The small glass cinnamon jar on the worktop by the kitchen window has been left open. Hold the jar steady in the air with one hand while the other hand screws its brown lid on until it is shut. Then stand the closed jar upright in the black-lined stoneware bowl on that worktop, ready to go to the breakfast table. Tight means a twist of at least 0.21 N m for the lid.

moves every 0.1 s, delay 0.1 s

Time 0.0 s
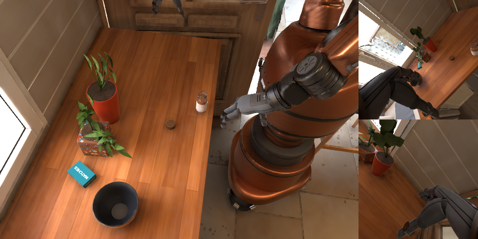C555 R495651475500600500401500516081t513490603i518589604m503590605r489590602e582571504 L546645358500600500599500484080t513510603i518411604m503411605r489410602e622555384

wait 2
Li501500500r500509501
Lm501500500r500536496
Li502500500m502500500r502554473
Lr502545457
Lr502522462
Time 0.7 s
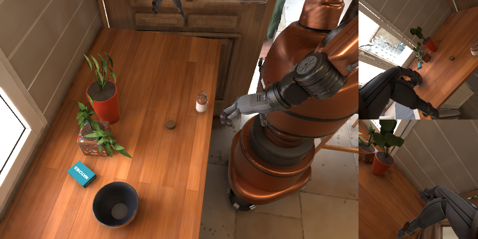C555 R495651475500600500401500516081t513490603i518589604m503590605r489590602e582571504 L546645358500600500599500484080t513510603i519411604m505411605r490457589e622555384

Lr501504480
Lr500501493
Lr500499496
Lr500499497
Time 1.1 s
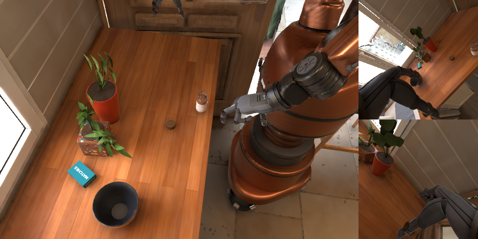C555 R495651475500600500401500516081t513490603i518589604m503590605r489590602e582571504 L546645358500600500599500484080t513511603i520411604m505411605r491467558e622555384

Lr500499498e504501496
hold
L500499500e506503494
Le508503492
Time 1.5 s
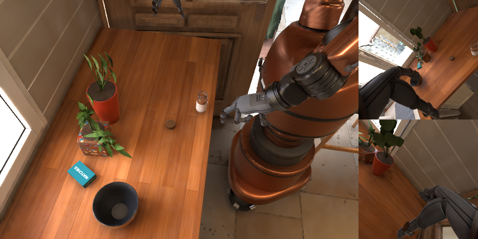C555 R495651475500600500401500516081t513490603i518589604m503590605r489590602e582571504 L546645358500600500599500485080t513511603i520411604m505411605r492466556e624555382

Le507503492
Le507503493
Le507504493
Le508504492
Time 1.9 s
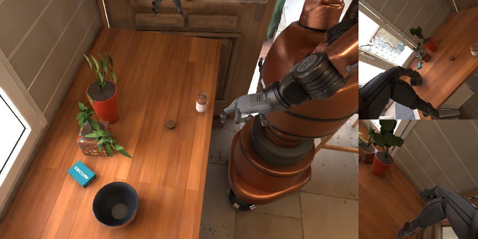C555 R495651475500600500401500516081t513490603i518589604m503590605r489590602e582571504 L546645358500600500599500484080t513511603i520411604m505411605r492466556e627557379

L500499500e508505491
Le508505490
Le509506490
Le509506489
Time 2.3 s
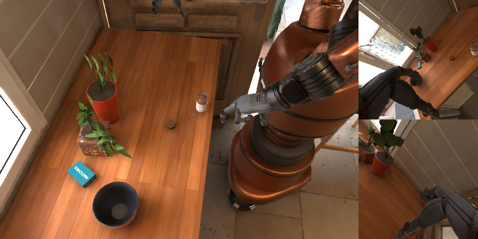C555 R495651475500600500401500516081t513490603i518589604m503590605r489590602e582571504 L546645358500600500599500485080t513511603i520411604m505411605r492466556e631559374

Le509507489
L500499501e509507489
Le509508488
Le509509488
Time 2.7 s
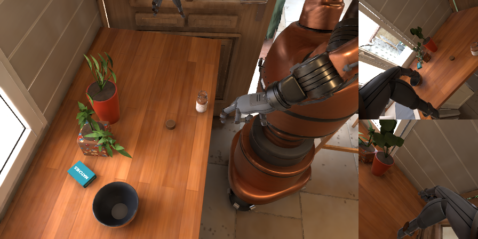C555 R495651475500600500401500516081t513490603i518589604m503590605r489590602e582571504 L546645358500600500599500485080t513511603i520411604m505411605r492466556e635563369

Le508510488
Le508511487
Le508512486
L500500501e508513486
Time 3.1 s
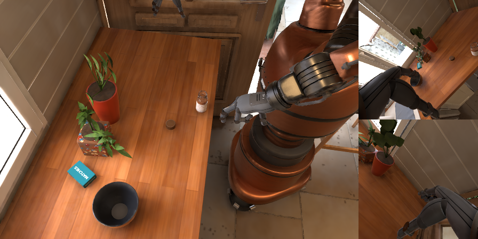C555 R495651475500600500401500516081t513490603i518589604m503590605r489590602e582571504 L546645358500600500599500485080t513511603i520411604m505411605r492466556e638567364

L500500501500501501500e508514485
Le508516484
L500499500500500500500e508518484
Le507520483
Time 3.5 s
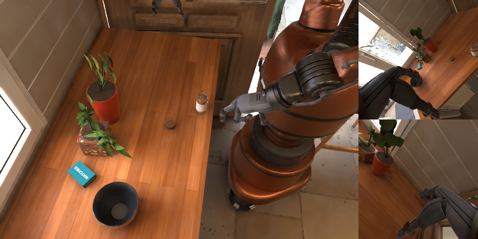C555 R495651475500600500401500516081t513490603i518589604m503590605r489590602e582571504 L546645358499600500599501484080t513511603i520411604m505411605r492466556e642574357

Le507522482
R502501500499501500500t500503501i500499501m500499500r500496500 L498502503500499500500t500495501i500508501m500505500e502515487
R506506498497502500500t500513503i500493502m500496500 L494505508500497500500e493499499
R510513497494504501500t500504501i500498501m500499500 L488509515500493500500m500505500
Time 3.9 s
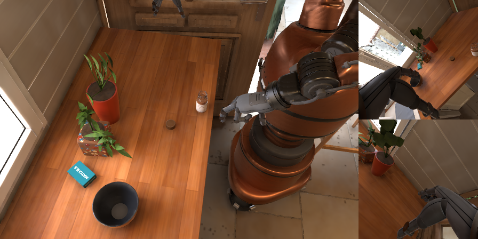C555 R495652475500600499401500517081t513491604i518588605m503589605r490588602e582571504 L545645358499600500599501486080t513508604i520416605m505413605r492466556e642580352

R515521496492507502500t500516503i500492502m500494501 L481514523500489500500t500495500m500505500
R515521496491507502500t500496499i500503499m500498500 L481515523500489500500t500492501i500503500m500503500r500500499
R510514497493504502500t500495499m500499500 L487511515500492500500t500497500i500501500m500503500
R507508497496502501500 L493507509500495500500e479485519
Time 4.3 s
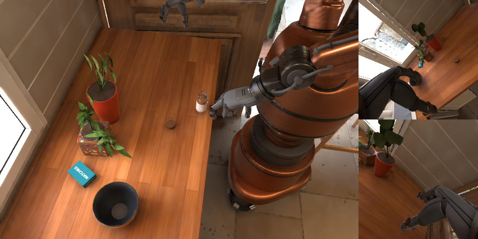C555 R501660473497599487403500525071t513500606i518581607m503585606r490586602e584569501 L537651367500600500600500500069t513501605i520420605m505418605r492466556e627565365

R507506497497502501500 L495505506500496501500i500499500e484489515
R506506498497502501500 L495505507500496501500i500499500e483489517
R505507499497502501500 L495505507500496500500
R504507499497502501500 L494505507500496500500
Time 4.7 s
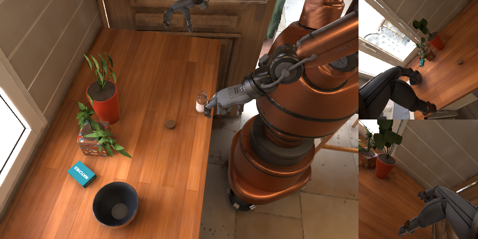C555 R503663472495598483404500528078t512494604i518583606m503586605r490586602e584569499 L535654370499600500600501507069t513502604i520420605m505419605r492466555e619560373

R505507498497502501500 L494505507500496500500
R506507498497502501500 L494505507500496500500
R506507498497502500500 L495504507500496500500
R505506498497502500500e498502505 L495504507499496500500e488498510
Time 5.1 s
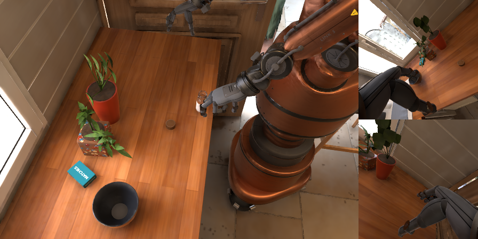C555 R506666471493597478405500531079t512493604i518583606m503586605r490586602e584569498 L532656373500600500599500513069t513502604i520420605m505419605r492466555e611557381

R506508498497502501500e497503509 L495507509499496500500e487499508
R508511498496502502500e495505513 L491511512500493500500
R509513497494502502500e492508518 L488514515501491500500
R509514497493503503500e491510520 L486514518501491500500
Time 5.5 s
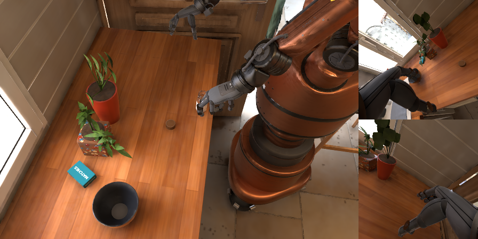C555 R509670469491596473406500534079t512493604i518583606m503586605r490586602e582571504 L529659376500600499598500520069t513502604i520420605m505419605r492466555e603557385

R510514496493503503500e491511519 L486511516500491500500
R511514495493503503500 L488511514500491501500
R515522494490504504500 L482518521500486501500
R521534492484505506500 L473527530500478500500e449515539
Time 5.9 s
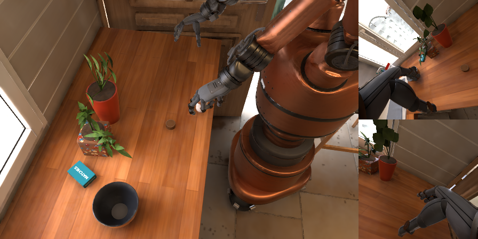C555 R513677467485592463408500538079t512493604i518583606m503586605r489586602e576578512 L523665383500600500594500534069t513502604i520420605m505419605r492466555e590559391

R522540490480504509500 L468533536499474500500e443523553
R522540489478502510500 L467536537499472500500
R522538487477499511500 L471537533499471501500
R520537486477497511500 L474537529499470501500e460542547
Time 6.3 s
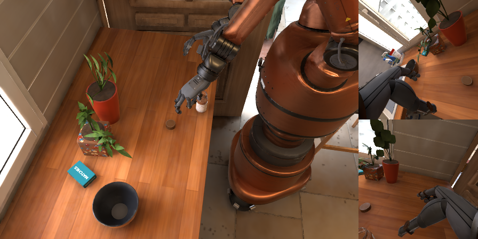C555 R522694462472574439409501542079t512493604i518583606m503586605r489586602e565605527 L509681399500600500573500568069t513502604i520420605m505419605r492466555e567572414

R516535487478495510500 L477538526500470501500
R512533489478494510500 L479538525500470501500
R509530490478491509500 L483538520500470501500
R507527491479489508500 L487537516501470501500
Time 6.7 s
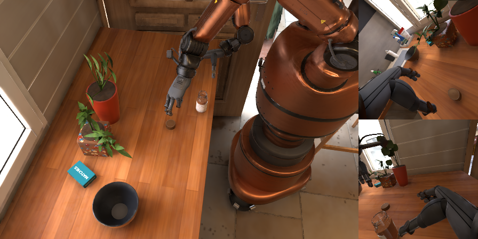C555 R529708456469545416406501535079t512493604i518583606m503586605r489586602e566637538 L499698410500600499535501594069t513502604i520420605m505419605r492466555e553593427

R505522492482489506500 L491534511501474500500
R502518493485489505500 L494531508500480500500
R500514494490490503500 L496526505500488501500
R500511495496491501500 L498522502
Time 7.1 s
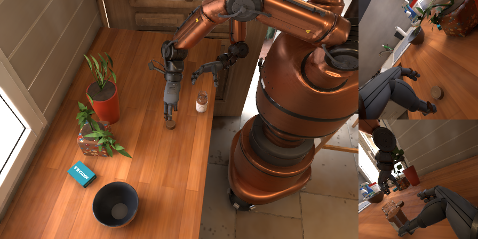C555 R531716452481519404402500519079t512493604i518583606m503586605r489586602e571654540 L495713415500600500499500600069t513502604i520420605m505419605r492466555e546611430

R500506496499494500500 L499514500
hold
L500500500500500500500
hold
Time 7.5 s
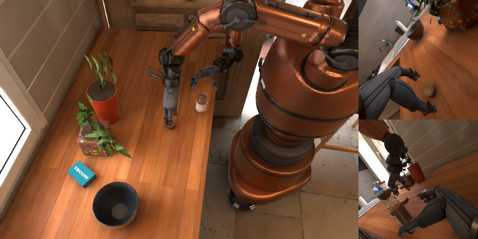C555 R531719451488517402401500512079t512493604i518583606m503586605r489586602e570654539 L495718415500600500497500600069t513502604i520420605m505419605r492466555e546615430

Rt500501500m500498500r500498500 Lt500497500i500502500m500502500
R499501495t500510500i500492499m500489500r500490500 L502501497t500494500i500505500m500505500
R498502488m500490500 L504503493m500505500
R497502482t500504500m500496500r500495500 L505508491t500495500i500505500m500505500
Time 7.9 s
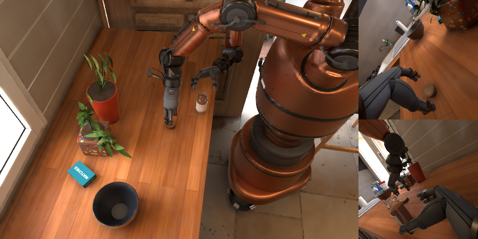C555 R530719448488517402401500512064t513501605i517576606m503577606r489578602e570655537 L496718414500600500497500600061t513497604i520424605m505423605r492466555e545615430

R496502479t500503500m500498500r500498500 L505514492t500498500i500501500m500501500
R496502477t500504500m500498500r500499500 L503517495t500489500i500505500m500505500r500500499
R497501477t500500499m500499500 L501517498t500498500i500501500m500501500r500500501
R497500480t500503500i500497500m500499500r500499500 L501516499t500490500i500506500m500506500r500500499
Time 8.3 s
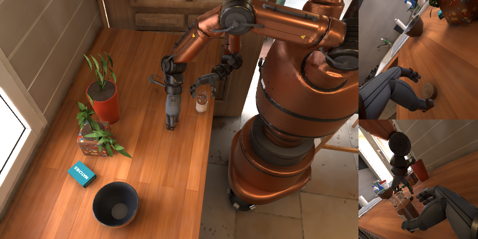C555 R529720438488517402401500512059t513504605i517575605m503575606r490576602e567659531 L497725411500600500497500600050t513490605i520428605m505427605r492466555e545619429

R498500483t500499500i500500501 L501513500t500503500i500501500m500501500r500500501
R499500488i500501500 L501509500
R499499492i500501500 L500505500i500498500
R499499496 L500503500m500499500
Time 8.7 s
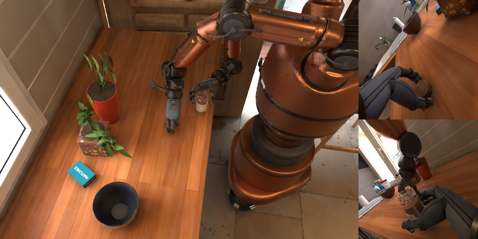C555 R528720433488517402401500512059t513504605i517575605m503575606r490576602e566660527 L497730411500600500497500600050t513492605i520429605m505429605r492466556e544623430

hold
R501500500 Lt500501500
hold
Rt500502500i500498500m500498500r500498500 Lt500498500i500502500m500502500
R501499501t500504500i500495500m500495500r500495500 Lt500495500i500505500m500505500
R501499503t500504500
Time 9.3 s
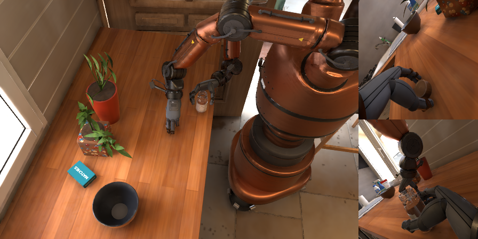C555 R528720432488517402401500512057t513504605i517574605m503574606r490575602e566660526 L497730411500600500497500600051t513492605i520429605m505429605r492466556e544624430

R501499504t500504500i500495500m500495500r500495500 Lt500495500i500505500m500505500
Rt500504500i500495500m500495500r500495500 Lt500495500i500505500m500505500
Rt500504500i500495500m500495500r500495500 Li500505500m500505500
Rt500504500i500495500m500495500r500495500 Lt500496500i500505500m500505500
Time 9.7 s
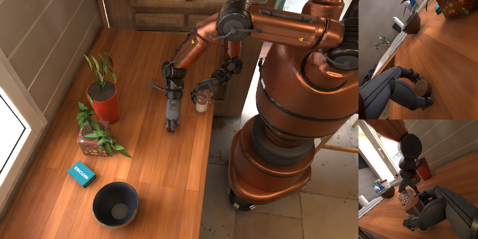C555 R528720434488517402401500512046t513509605i517568605m503568606r490568602e566660527 L497730412500600500497500600040t513489605i520435605m505435605r492466556e544624430

Rt500504500i500495500m500494500r500495500 Lt500495500i500505500m500505500
Rt500504500i500495500m500494500r500495500 Li500505500m500505500
Rt500499500i500495500m500499500r500495500 Lt500499500i500505500m500505500
Rt500505499i500498499m500499499r500499500 Lt500495499i500502499m500501499
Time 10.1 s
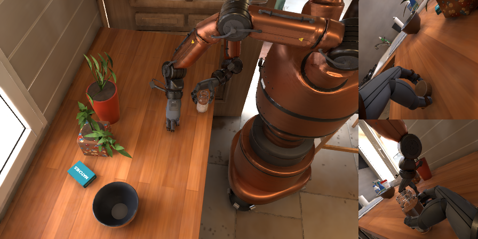C555 R528720434488517402401500512039t513511605i517563606m503563606r490563602e566660527 L497730412500600500497500600035t513488605i520440606m505440605r492466556e544623430

Rt500513498i500496499m500498499r500499500 Lt500488498i500504498m500503498r500500498
Rt501520496i500493498m500495498r500498499 Lt501481496i499506498m500506497
Rt501518497i500492499 Lt501481496i499508498r500500497
Rt501518497i500490498m500493498 Lm500508498
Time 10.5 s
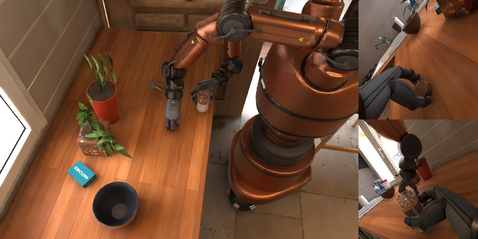C555 R528720434488517402401500512037t513513604i517562605m503563605r489563602e566660527 L497730411500600500497500600032t513486604i520440605m505441604r492466554e544624430

Li499509498r500500498
R500497500t500518497 L500495499r500500498
R500495500m500494499 L500488499r500500498
R500491500 L501478501t501486498i499508499m500506498r500500498e502480496
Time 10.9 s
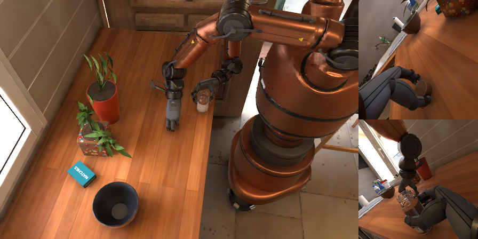C555 R528719434488517402401500512037t513513604i517562605m503562605r489563602e566659528 L497729411500600500497500600032t513486604i520440605m505441605r492466551e544621430

R501488500 L502469502t501488498i499507499r500500498
R500484499 L504459503r500499498
R499481500 L506452504m500505499r500499498
R499480500 L510450507502500500500t501486498m500506499
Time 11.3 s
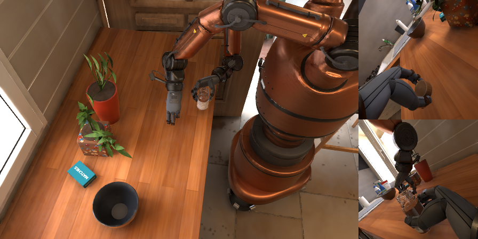C555 R528713433488517402401500512037t513513604i517562605m503562605r489563602e565654529 L498711412500600500498500600032t513486604i520440605m505441605r492466549e548606428

R497480499 L513450509503500499500t501484497i499508498m500507498r500499499
R496480499 L517452511504500499500t502482497i499509498m500508497r500499499
R494481499 L521455514504500500500e522458490
R493483498 L526460518505499500500r500499499
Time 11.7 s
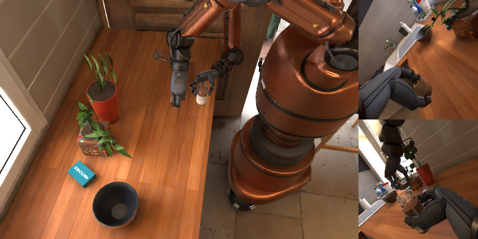C555 R526705433488517402401500513037t513513604i517562605m503562605r489563602e564648531 L504692417500600505498495600032t513486604i520441605m506441605r491465548e557586425

R492487498 L530465521505499500500
R492492497 L531476522506500499500
R494496497 L530489521506500499500
R497498498 L522502515505500500500
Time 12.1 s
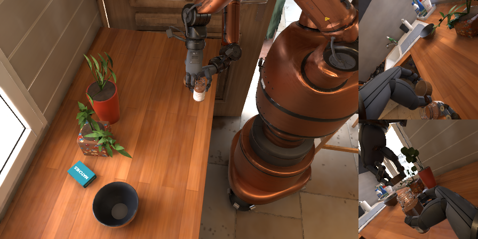C555 R523701432488517402401500512037t513513604i517562605m503562605r489563602e563645530 L517679426499599513498487599032t513486604i520441605m506441605r491464547e566574423

R499499499 L513510509503500500500t500486497i499507498m499506498
L506509504t500488498i499506499m499505499
hold
hold
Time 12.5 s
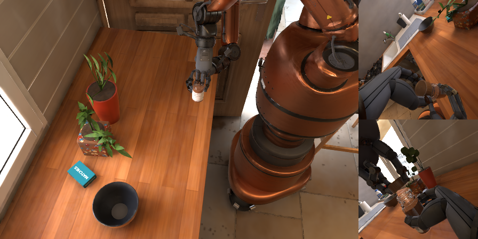C555 R522700432488517402401500513037t513513604i517562605m503562605r489563602e563645530 L522682430499599517498483599032t513486604i520440605m505441605r491464547e566574424

hold
hold
L501503497
L503506495
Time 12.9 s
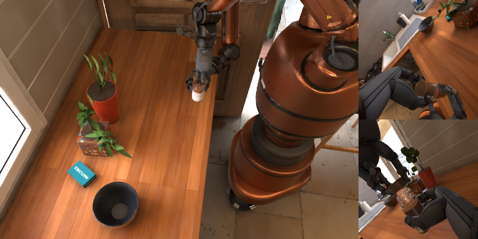C555 R522700432488517402401500513037t513513604i517562605m503562605r489563602e563645530 L522683430499599517498483599032t513486604i520440605m505441605r491464547e566574424

L503506496
L501505499
L500504501
hold
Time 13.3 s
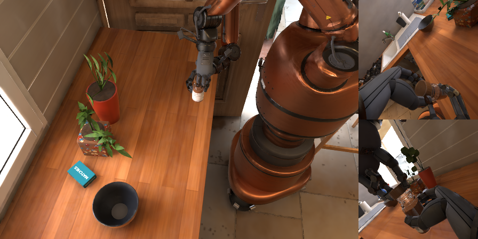C555 R522700432488517402401500513037t513513604i517562605m503562605r489563602e563645530 L523685429500599517498483599032t513486604i520440605m505441605r491464547e565575425

L500500503501500500500
L501500505500500500500
L501501504496500500500
L500501503492500500500
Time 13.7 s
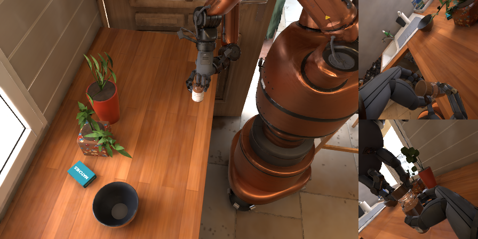C555 R522700432488517402401500513037t513513604i517562605m503563605r489563602e563645530 L523686430500599515498485599032t513486604i520440605m505441605r491464547e565576427

L500502503490500500500
L500502502490500500500
L500501500493500500500
L500501498496500500500
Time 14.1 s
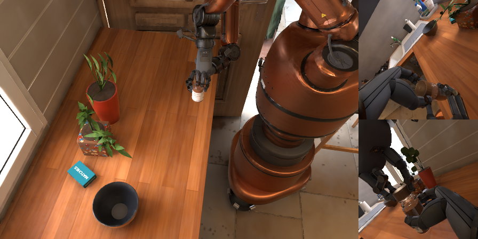C555 R522700432488517402401500513037t513513604i517562605m503563605r489563602e563645530 L523687430500600501498499600032t513486604i520440605m505441605r491464547e564579434

hold
hold
hold
Rt501526493i500486497m501491497 L501502500t501482497i499510498m500508497
Rt501528492i499484496m501490497r501497500 L501504500t501480495i499511497m500509496
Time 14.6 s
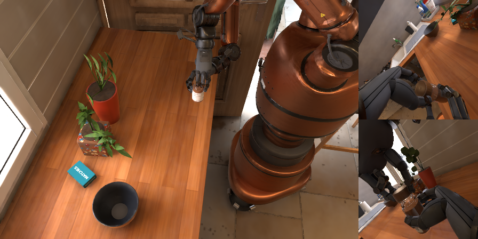C555 R522700432488517402401500513037t513513604i517562605m503562605r489563602e563645530 L523687430500600500498500600032t513486604i520440605m505441605r491464547e564580435

Rt501530492i499483496m501489497 L500504500t501478495i499512497m500511496
L500502500
Rr500496499 L500502500
L501502500500502500500m500510497
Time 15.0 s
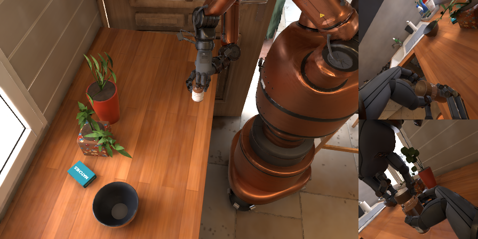C555 R522701432488517402401500513036t512514605i517562605m504562605r490563602e563645530 L523689430500600500498500600031t513486604i520441605m505442605r491464547e563581435

L501501500500512500500e502496498
L500500500500523500500t502475494i498513497m500511496
L500500500500534500500t502473492i498514496m500512495
L501500500500542500500t503470491i498516496m500514495
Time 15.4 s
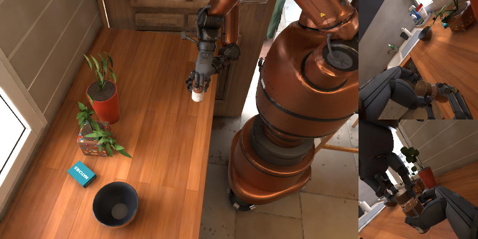C555 R522701432488517402401500513036t512513605i516562605m504562605r490562602e563645530 L522689430500600500522500598031t513486604i520441605m505442605r491464547e566578435

L501500500500542500500t502477495i499512497m500510497
L501501500500540500500t501479495
L502501500500539499500t501475493i499513496m500511496e506491490
L503502500500538498500t501472492i498515496m500513495e495494467
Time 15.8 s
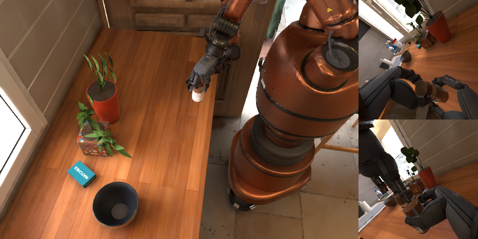C555 R522701432488517402401500513036t511513605i516561605m504562605r490563602e563645530 L522689430499600500575501566031t513486605i520441605m505442605r491464547e571572434

L503502500501538499500t502470491i498516496e488497447
Rt504531491i501485496m500491497 L502502500501541499500e487501434
L502502501501546499500i498516495e490507425
R498498500 L502501501501547499500t501471491i498517495m499514495e496511427
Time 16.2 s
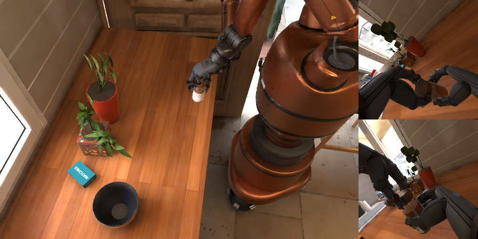C555 R523701432488517402401501512036t510512605i517560605m503561605r490562602e563645530 L523689430500600499599500511031t514485605i520440606m505442605r491464547e567572407

L502501500502539500500e500513437
Rt506532491i499487497 L502502500502531499500
L501502500501528499500
L500501500501533499500
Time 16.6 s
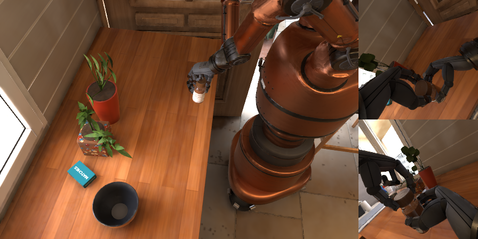C555 R523701431488517402401501512036t510511605i517559605m503561605r490562602e563645530 L523689430500600500590500457031t513485605i520441605m504442605r491464547e568579383

L500501499501543499500
L501501498501551500500
L500501499502554500500
L500501499501554499500
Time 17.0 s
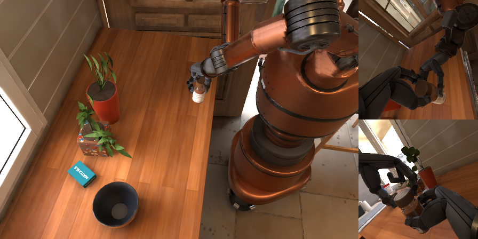C555 R523701431488517402401500512036t510511605i517559605m503561605r490562602e563645529 L523689430500600500534500406031t512485605i520441605m504442605r491464547e567586374

Rt508532491 L500501499501553499500
L499500499501549500500
L499500499500541500500
L500500499500528500500
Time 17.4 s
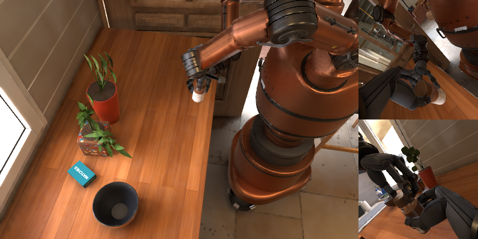C555 R523701431488517402401500512036t512512605i517560605m503561605r490562602e563645529 L523689430500600500469500405031t511485605i520441605m504442605r491464547e558588389

L500501500500513500500
Lt505471491
hold
hold
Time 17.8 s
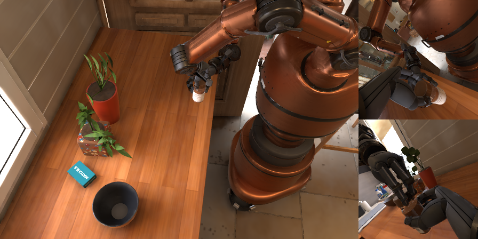C555 R523701431488517402401500512036t512512605i517560605m503561605r490562602e563645529 L523689430500600500452500412031t511485605i520441605m504442605r491464547e557588393

Rt507536489i500485496r499498500 L499501500500513500500t505468489i497517494m501515494
Rt507537487i500484495m500491497 L499501500500528500500t506466488i497518494m500516494
Rt508538487r500497500 L499501501500539500500t505465488m500516494
L499500501500546500500
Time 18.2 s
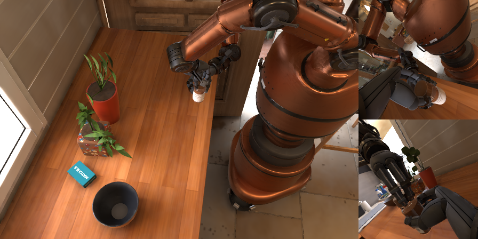C555 R523701431488517402401500512036t512512605i517560605m503561605r489562602e563645529 L523690430500600500423500436031t513486605i519441605m504443605r491464547e553590406

L499500501500547500500
Rt506537487i500483495 L499500501500545500500
L499500501500540500500
L499500501500535500500t500464487m500513495
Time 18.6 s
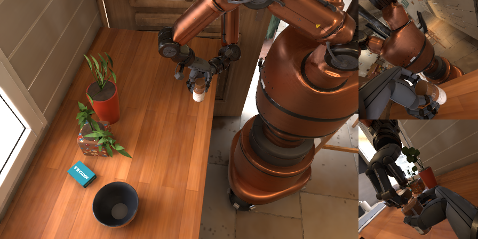C555 R523701431488517402401500512036t515512605i517560605m503560605r489561602e563645529 L523689430500600500401500490030t517486605i518442605m504444604r491464547e553594431

L499500500501529500500
Rt503536488r500497500 L498500500501524500500t494464487m501511495
L499501500500518501500
Rt502537487 L499501501500514501500t490465487m501510496
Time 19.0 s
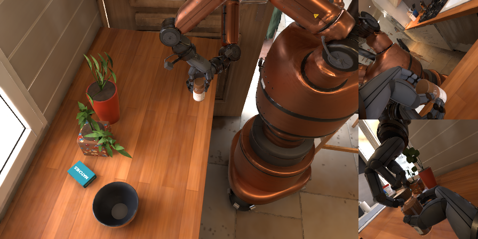C555 R522700431487517402401500513036t516512605i517560605m503560604r489560602e563645529 L523689430501600500404501529029t522486605i518441605m505446604r491464547e557596445

hold
Rt501537488r500497500 L499501500500504501500t489465487i500518494
hold
Lt488465487
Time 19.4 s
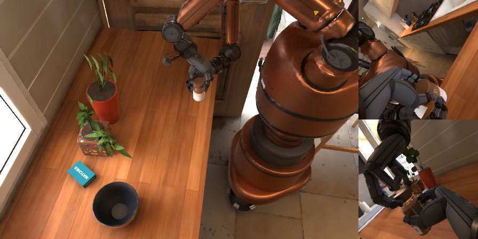C555 R522700431487517402401500513036t516512605i517560605m503560604r489560602e563645529 L523690430501600499407501538029t521486605i518441605m505445604r491464547e558597447

Rt500536488m501492499r500496499 Lt493471492i500514496m500508497
Lt496490499i500505499m500503499e502502505
L500500500t501501500i500499500m500499500
Lt500503500i499497500m500497500e502501505
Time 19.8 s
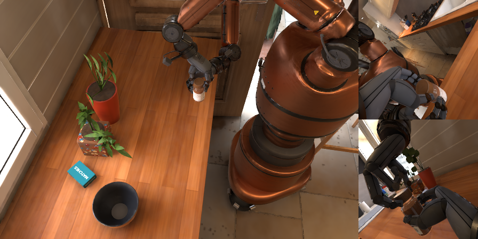C555 R522700431487517402401500513036t515512605i517560605m504560605r489560602e563645529 L523690430501600499407501538032t522488605i519441605m504445604r491464547e559597448

Rt500537487 Lt499504499i499495500m500494500
Lt495513499i500483500m501481500r500501504
L500500500500499500500t492512499i501486500m501479500
Rt500536488m500491497r501495499 L500499500500494500500t493506500m501486500r500501504e500503502
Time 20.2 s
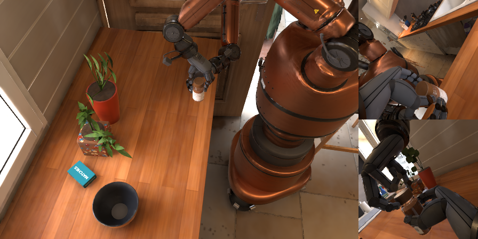C555 R522701432487517402401500513036t514513605i517561605m504561605r489561603e563645530 L523690430500600500408501538051t519495604i518430606m505433605r492464549e559597449

L500497500500488501500t496500500i501498500r500501504e500506504
L500495501501479501500r500501504e499509505
L501494501501470500500t499498500i501500500r500501504e496508500
L500494501500462500500
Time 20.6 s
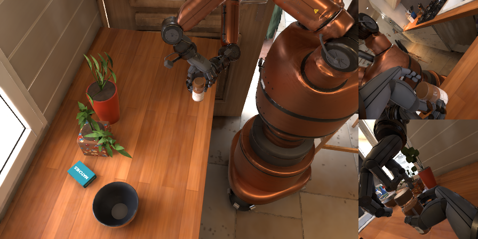C555 R522700432488517402401500513036t513513605i517561605m503561605r489561603e563645530 L523688430500600500401500514061t514498604i519425606m505424605r492466554e558600450

L500494500500457501500
L500494499500454501500
L501495500500454500500
L500496500499454499500
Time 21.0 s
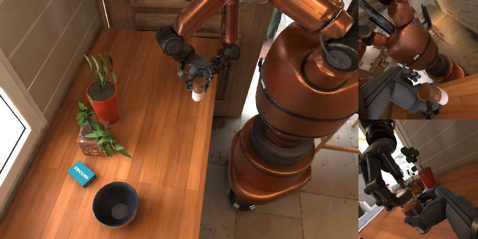C555 R522701432488517402401500513036t513513605i517561605m503561605r489561603e563645530 L523686430500600500413500450060t513497604i520425605m506424605r492466555e556596443

L500497500498454498500
L499498500497455494500
L498499500496456490500
L498500500496457485500
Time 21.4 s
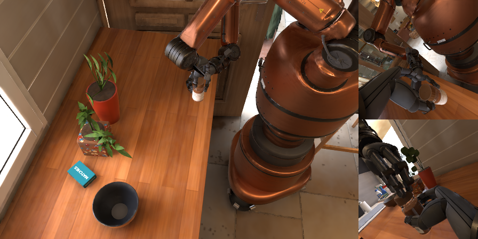C555 R522700432488517402401500513036t513513605i517561605m503561605r489561603e563645530 L523685430508600498466501406060t513497604i520425605m506424605r492466555e557592439

L497501499498458482500
L497503498501459481500
L498504497504459480500
L499505496508459481500
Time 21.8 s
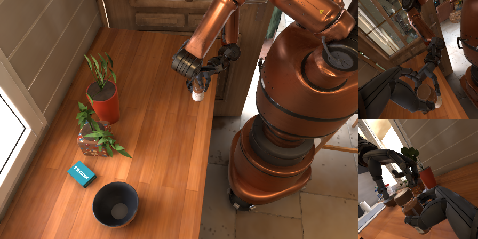C555 R522701432488517402401500513036t513513605i517561605m503561605r489561603e563645530 L522686430534594511529501404060t513497604i520425605m506424605r492466555e554594435

L500506496511458483500e493503483
L501506496512457487500e495501484
L502507496512458490500e498497485
L503507497509463494500e500496489
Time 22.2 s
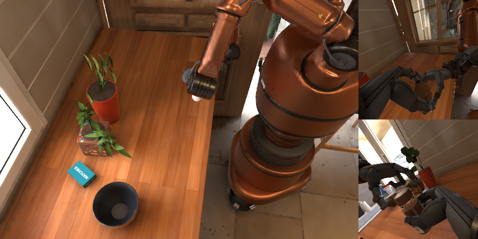C555 R522701432488517402401500513036t513513605i517561605m503561605r489561603e563645530 L522688429535579550581501442060t513497604i520425605m506424605r492466555e552594427

L503506498506469497500e501495494
L502504499503477499500e502496498
L502503499501485500500e502497501
L502502500500492500500
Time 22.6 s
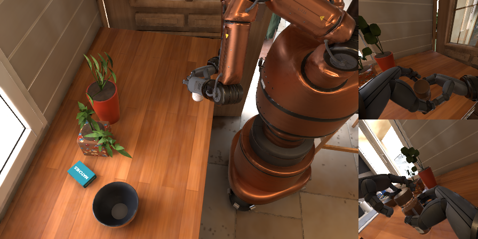C555 R522701432488517402401500513036t513513605i517561605m503561605r489561603e563645530 L522690429513573567598500481060t513497604i520425605m506424605r492466555e553593426

hold
hold
hold
L499500500t500494500i500505500m500505500
L498500501
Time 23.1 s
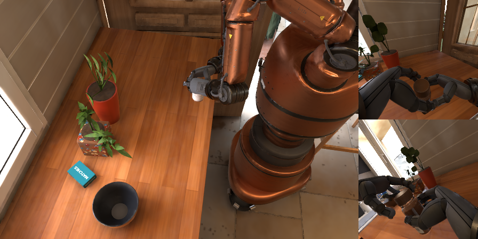C555 R522701432488517402401500513036t513513605i517561605m503561605r489561603e563645530 L523691429510573567599500485060t513497604i520425605m506424605r492466555e553592426

L498500501t500494500i500505500m500505500
Lt500494500i500505500m500505500
Rr501493498 Li500505500m500505500
Lt499495500i500505500m500505500
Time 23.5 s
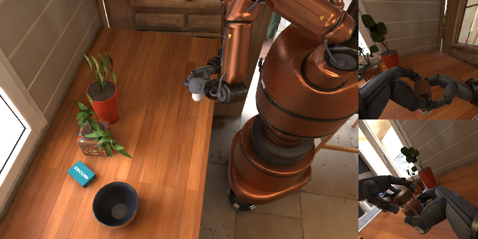C555 R522701432488517402401500513036t513513605i517561605m503561605r489561603e563645530 L522691429510573567599500485044t513489604i520432605m505431605r492466555e553593426

Lt499496500i500505500m500504500
Lt500496500i500505500m500504500
Lt500496500i500505500m500504500
Lt500501500i500505500m500504500
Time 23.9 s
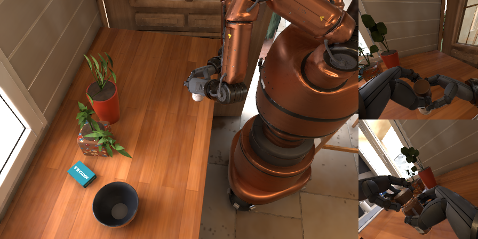C555 R522701432488517402401500513036t513513605i517561605m503561605r490561603e563645530 L522691429510573567599500485036t513486604i520438605m505436605r492466555e553593426

Li500501500m500504500
Lt500496500i500502500m500501500
L501500500t501484498i499506499m500504499r500500498
Lt502475494i499511497m500508497
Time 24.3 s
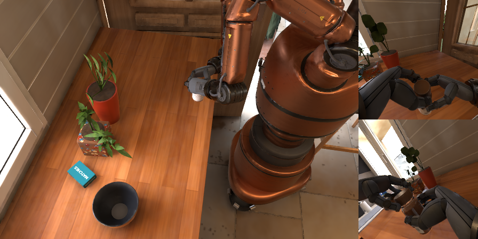C555 R522701432488517402401500512036t513513605i517561605m503561605r490561603e563645530 L522691429510573567599500485035t512486604i520439606m505438605r492466555e553593426

Lt502474492i498513496m499511496r500500497
Lt502474492i498515496m499513496
Rt500519496i500491498m500495499r500497499 Lr500500498
Rt500499500i500499500m500499500r500499500 Lr500500498
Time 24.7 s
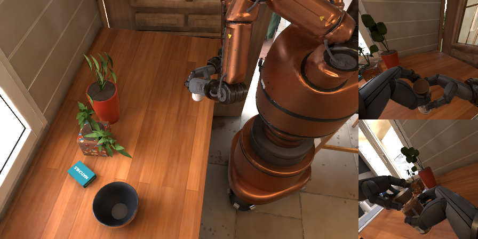C555 R522700432488517402401500512036t513513605i517561605m503561605r490561603e563645530 L522691429511573567599500485031t512483604i520440605m505439605r492466552e553593426

Rt500498500i500502500m500502500r500502500 Lr500500498
Rt500496500i500504500m500504500r500504500
Rt500492499i500510500m500510500r500507500 Lr500500498
Rt500482499i500522500m500520500r500516500
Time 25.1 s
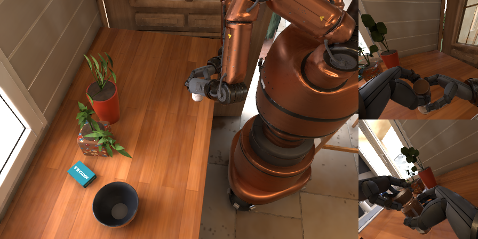C555 R522700432488517402401500512046t512508605i517566605m503566606r490566603e563645530 L522691429511573567599500485031t512483604i520440605m504440605r492466550e553593426

Rt500486500i500517500r500516500
Rt500492500r500514499 Lr500499498
hold
Rt500501500r500503499
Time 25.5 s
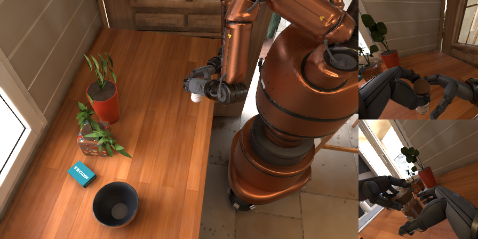C555 R522700432488517402401500513076t512494604i517583606m503583606r489582603e563645530 L522691429510573567599500485031t512483604i520440605m504440605r492466548e553593426

hold
Lr500499499
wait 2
R501500504 L500498496
R502499510 L499497490
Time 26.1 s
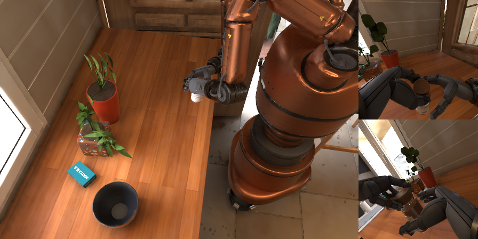C555 R522701432488517402401500513075t512495604i517583606m503583606r489584602e563645530 L522691429510573567599500485031t512483604i520440605m504440605r492464547e553593426

R503498518 L497496481500495500500
R503495525 L495495472500487500500e499498488
R504491529 L492493463500480500500e500496486
R504488529 L489492454499476501500e501494482
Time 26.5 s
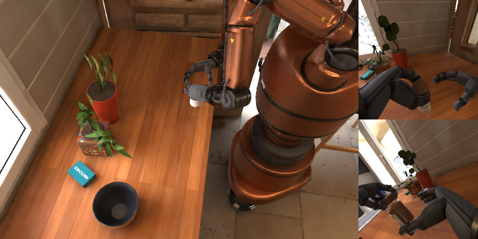C555 R524698444488517402401500513075t512495604i517583605m503583606r489584602e567641538 L518688414495573568600500507028t512482604i520442605m504439605r492464547e553591420

R504484527 L486492449499476500500e502495481
R504480524 L483493447499477500500e501496482
R503480520 L481493448499478500500e501497483
R503482514 L480493449499479500500e500499485
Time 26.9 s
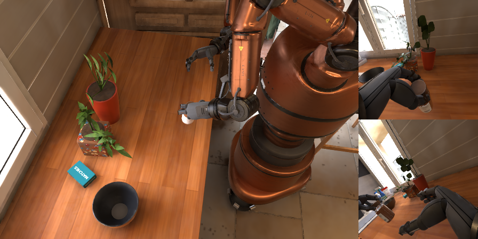C555 R525691453488517402401500513075t512495604i517583605m503583606r489584602e572632547 L511686394475574562593500537028t512482604i520443605m504439605r492464547e553590412

R502485510 L478494450500479500500e499502487
R501488506 L477494451500480500500e499503488
R501493503 L475495451499481500500e498505489
R500497502 L473495452499481500500e497507491
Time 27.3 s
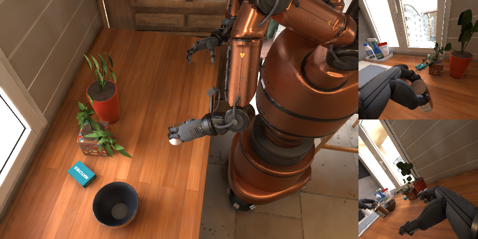C555 R525686456488517402401500513075t512495604i517583605m503583606r489584602e574627549 L499683368456574550575500566028t512482604i520443605m504439605r492464547e553591406

R500499501 L472496454499480500500e496509492
L470497456499480500500e495511492
L467498457499480500500e494513492
L465499458499480500500e493516492
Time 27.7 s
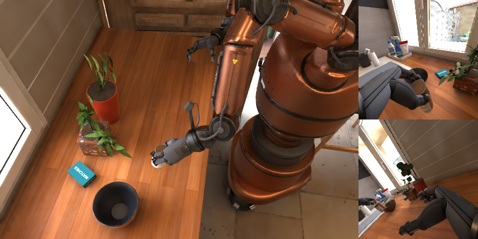C555 R525685457488517402401500513075t512495604i517583605m503583606r489584602e574627549 L485682348443575534552500586028t512482604i520443605m504439605r492464547e551596402

L462500461500480499500e493519491
L460501464500479499500
L460502469499481500500
L463503476499485500500
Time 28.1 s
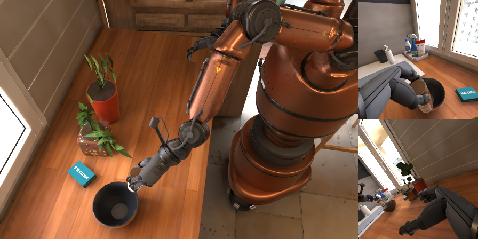C555 R525686457488517402401500513075t512495604i517583605m503583606r489584602e574627549 L470683333437575519528500596028t512482604i520443605m504439605r492464547e548605396

L469503482499490500500
L477503488
L486501493500499500500
L494499497
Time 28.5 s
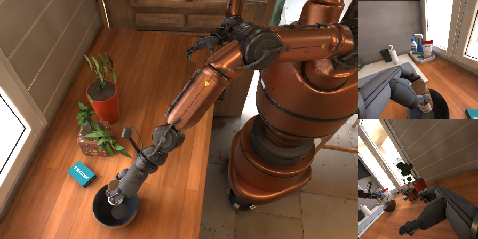C555 R525686456488517402401500513075t512495604i517583605m503583606r489584602e574627549 L460684326436576512519500598028t512482604i520443605m504439605r492464547e549612385

hold
hold
hold
hold
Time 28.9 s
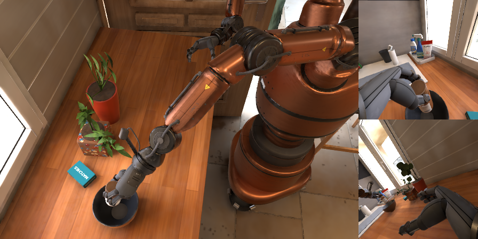C555 R525686457488517402401500513075t512495604i517583605m503583606r489584602e574627549 L459684326436575512519500598028t512482604i520443605m504439605r492464547e549612384

L499505501500501498500
L496511502499502496500i499511497m501513495
L494517501498504494500
L493522502498506492500
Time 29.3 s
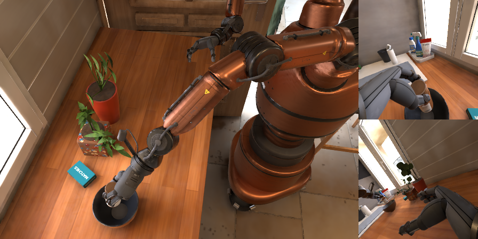C555 R525686457488517402401500513075t512495604i517583605m503583606r489584602e574627549 L458689327440579513522500598028t512482604i520443605m505439605r492464547e550617379

L495524500498506491500
L497523500498505492500
L498524500
L499524501499501499500
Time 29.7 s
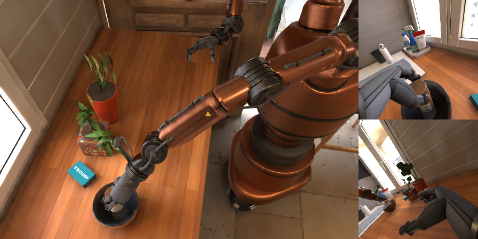C555 R525686456488517402401500513075t512495604i517583605m503583606r489584602e574627549 L456701327451586515529499596028t512482604i520443605m506439605r492464547e552631373

L500521501
L500516500
L500511500
L501507501
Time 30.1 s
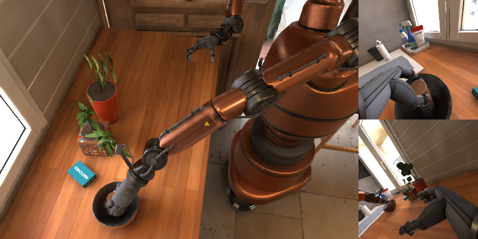C555 R525686456488517402401500513075t512495604i517583605m503583606r489584602e574627549 L456708327451586515529500596028t512482604i520443605m506439605r492464547e552640374

L500505501
L500504501
L501503500
hold
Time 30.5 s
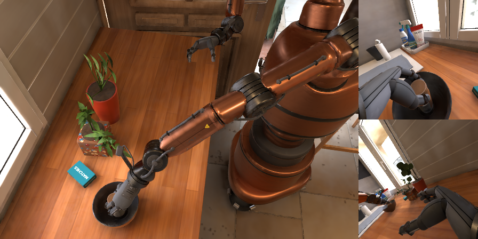C555 R525685457488517402401500513075t512495604i517583605m503583606r489584602e574627549 L456709327450586515529500596028t512482604i520443605m506439605r492464547e552642374

hold
Lt501488498i499506499m500507498
L501501501t499500500i500501500m500500501
Lt500502500i500498500m500498500
Lt500504500i500496500m500496500
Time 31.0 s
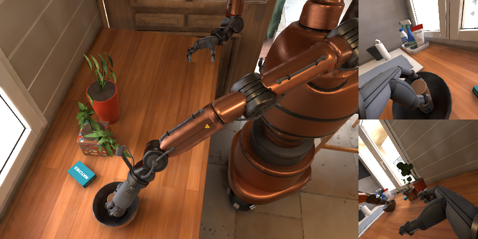C555 R525686457488517402401500513075t512495604i517583605m503583606r489584602e574627549 L456709327450586515529500596030t512483604i521442605m506439605r492464547e552641374

Lt500509500i500488500m500490500r500501502
L500499500t500519500i499477500m500477499r500501504
L500493500t500516500i499482500m499477499r500500505
L501487500m499490499r500501505
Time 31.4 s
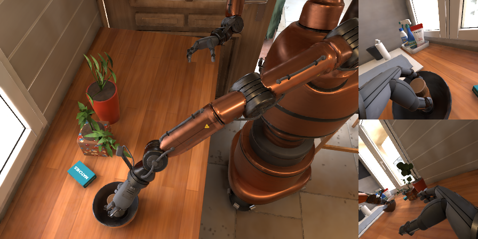C555 R525686457488517402401500513075t512495604i517583605m503583606r489584602e574627549 L456709327451586515529500596066t512499605i520421606m506418605r492465550e552640374

L503479501m499501500r500501504
L506472502t500501500r500501504
L511467505
L517465508
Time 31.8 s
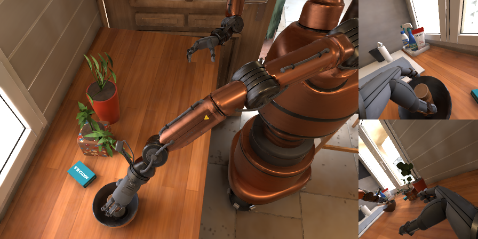C555 R525686456488517402401500513075t512495604i517583605m503583606r489584602e574627549 L458699328450586515529500596071t512502604i520419605m505418605r492466555e551623375

L523467511
L527471512
L526478511
L522485509
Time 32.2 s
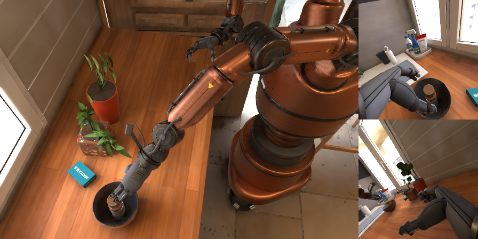C555 R525686457488517402401500513075t512495604i517583605m503583606r489584602e574627549 L468686333450585515529500596070t512502604i520419605m505419605r492466555e551602387

L516491507
L511493505e501490514
L506496503e500495508
Le500498502
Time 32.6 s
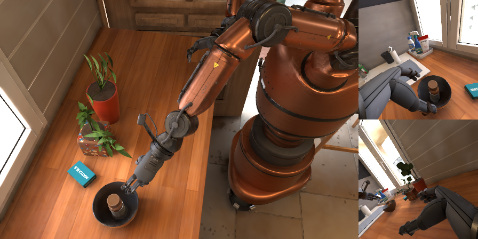C555 R525686456488517402401500513075t512495604i517583605m503583606r489584602e574627549 L474682336450586515529500596070t512502604i520419605m505419605r492466555e551597394

hold
hold
L501500500
hold
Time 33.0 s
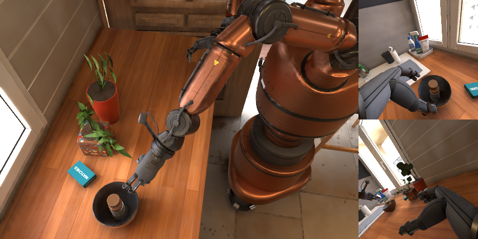C555 R525686457488517402401500513075t512495604i517583605m503583606r489584602e574627549 L474682336451586515529500596070t512502604i520419605m505419605r492466555e551597394

hold
hold
hold
hold
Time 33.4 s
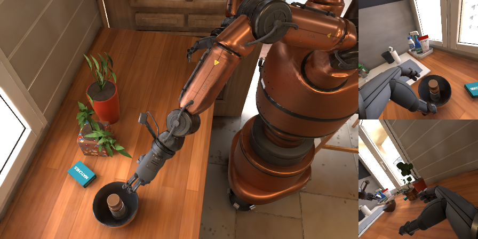C555 R525686457488517402401500513075t512495604i517583605m503583606r489584602e574627549 L474682336451586515529500596070t512502604i520419605m505419605r492466555e551597394

hold
hold
hold
hold
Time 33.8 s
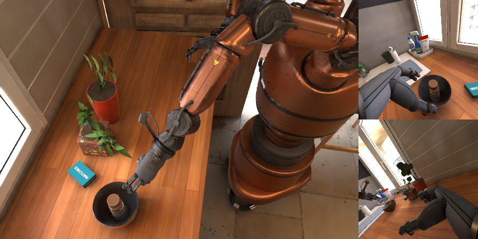C555 R525686457488517402401500513075t512495604i517583605m503583606r489584602e574627549 L474682336451586515529500596070t512502604i520419605m505419605r492466555e551597394

done
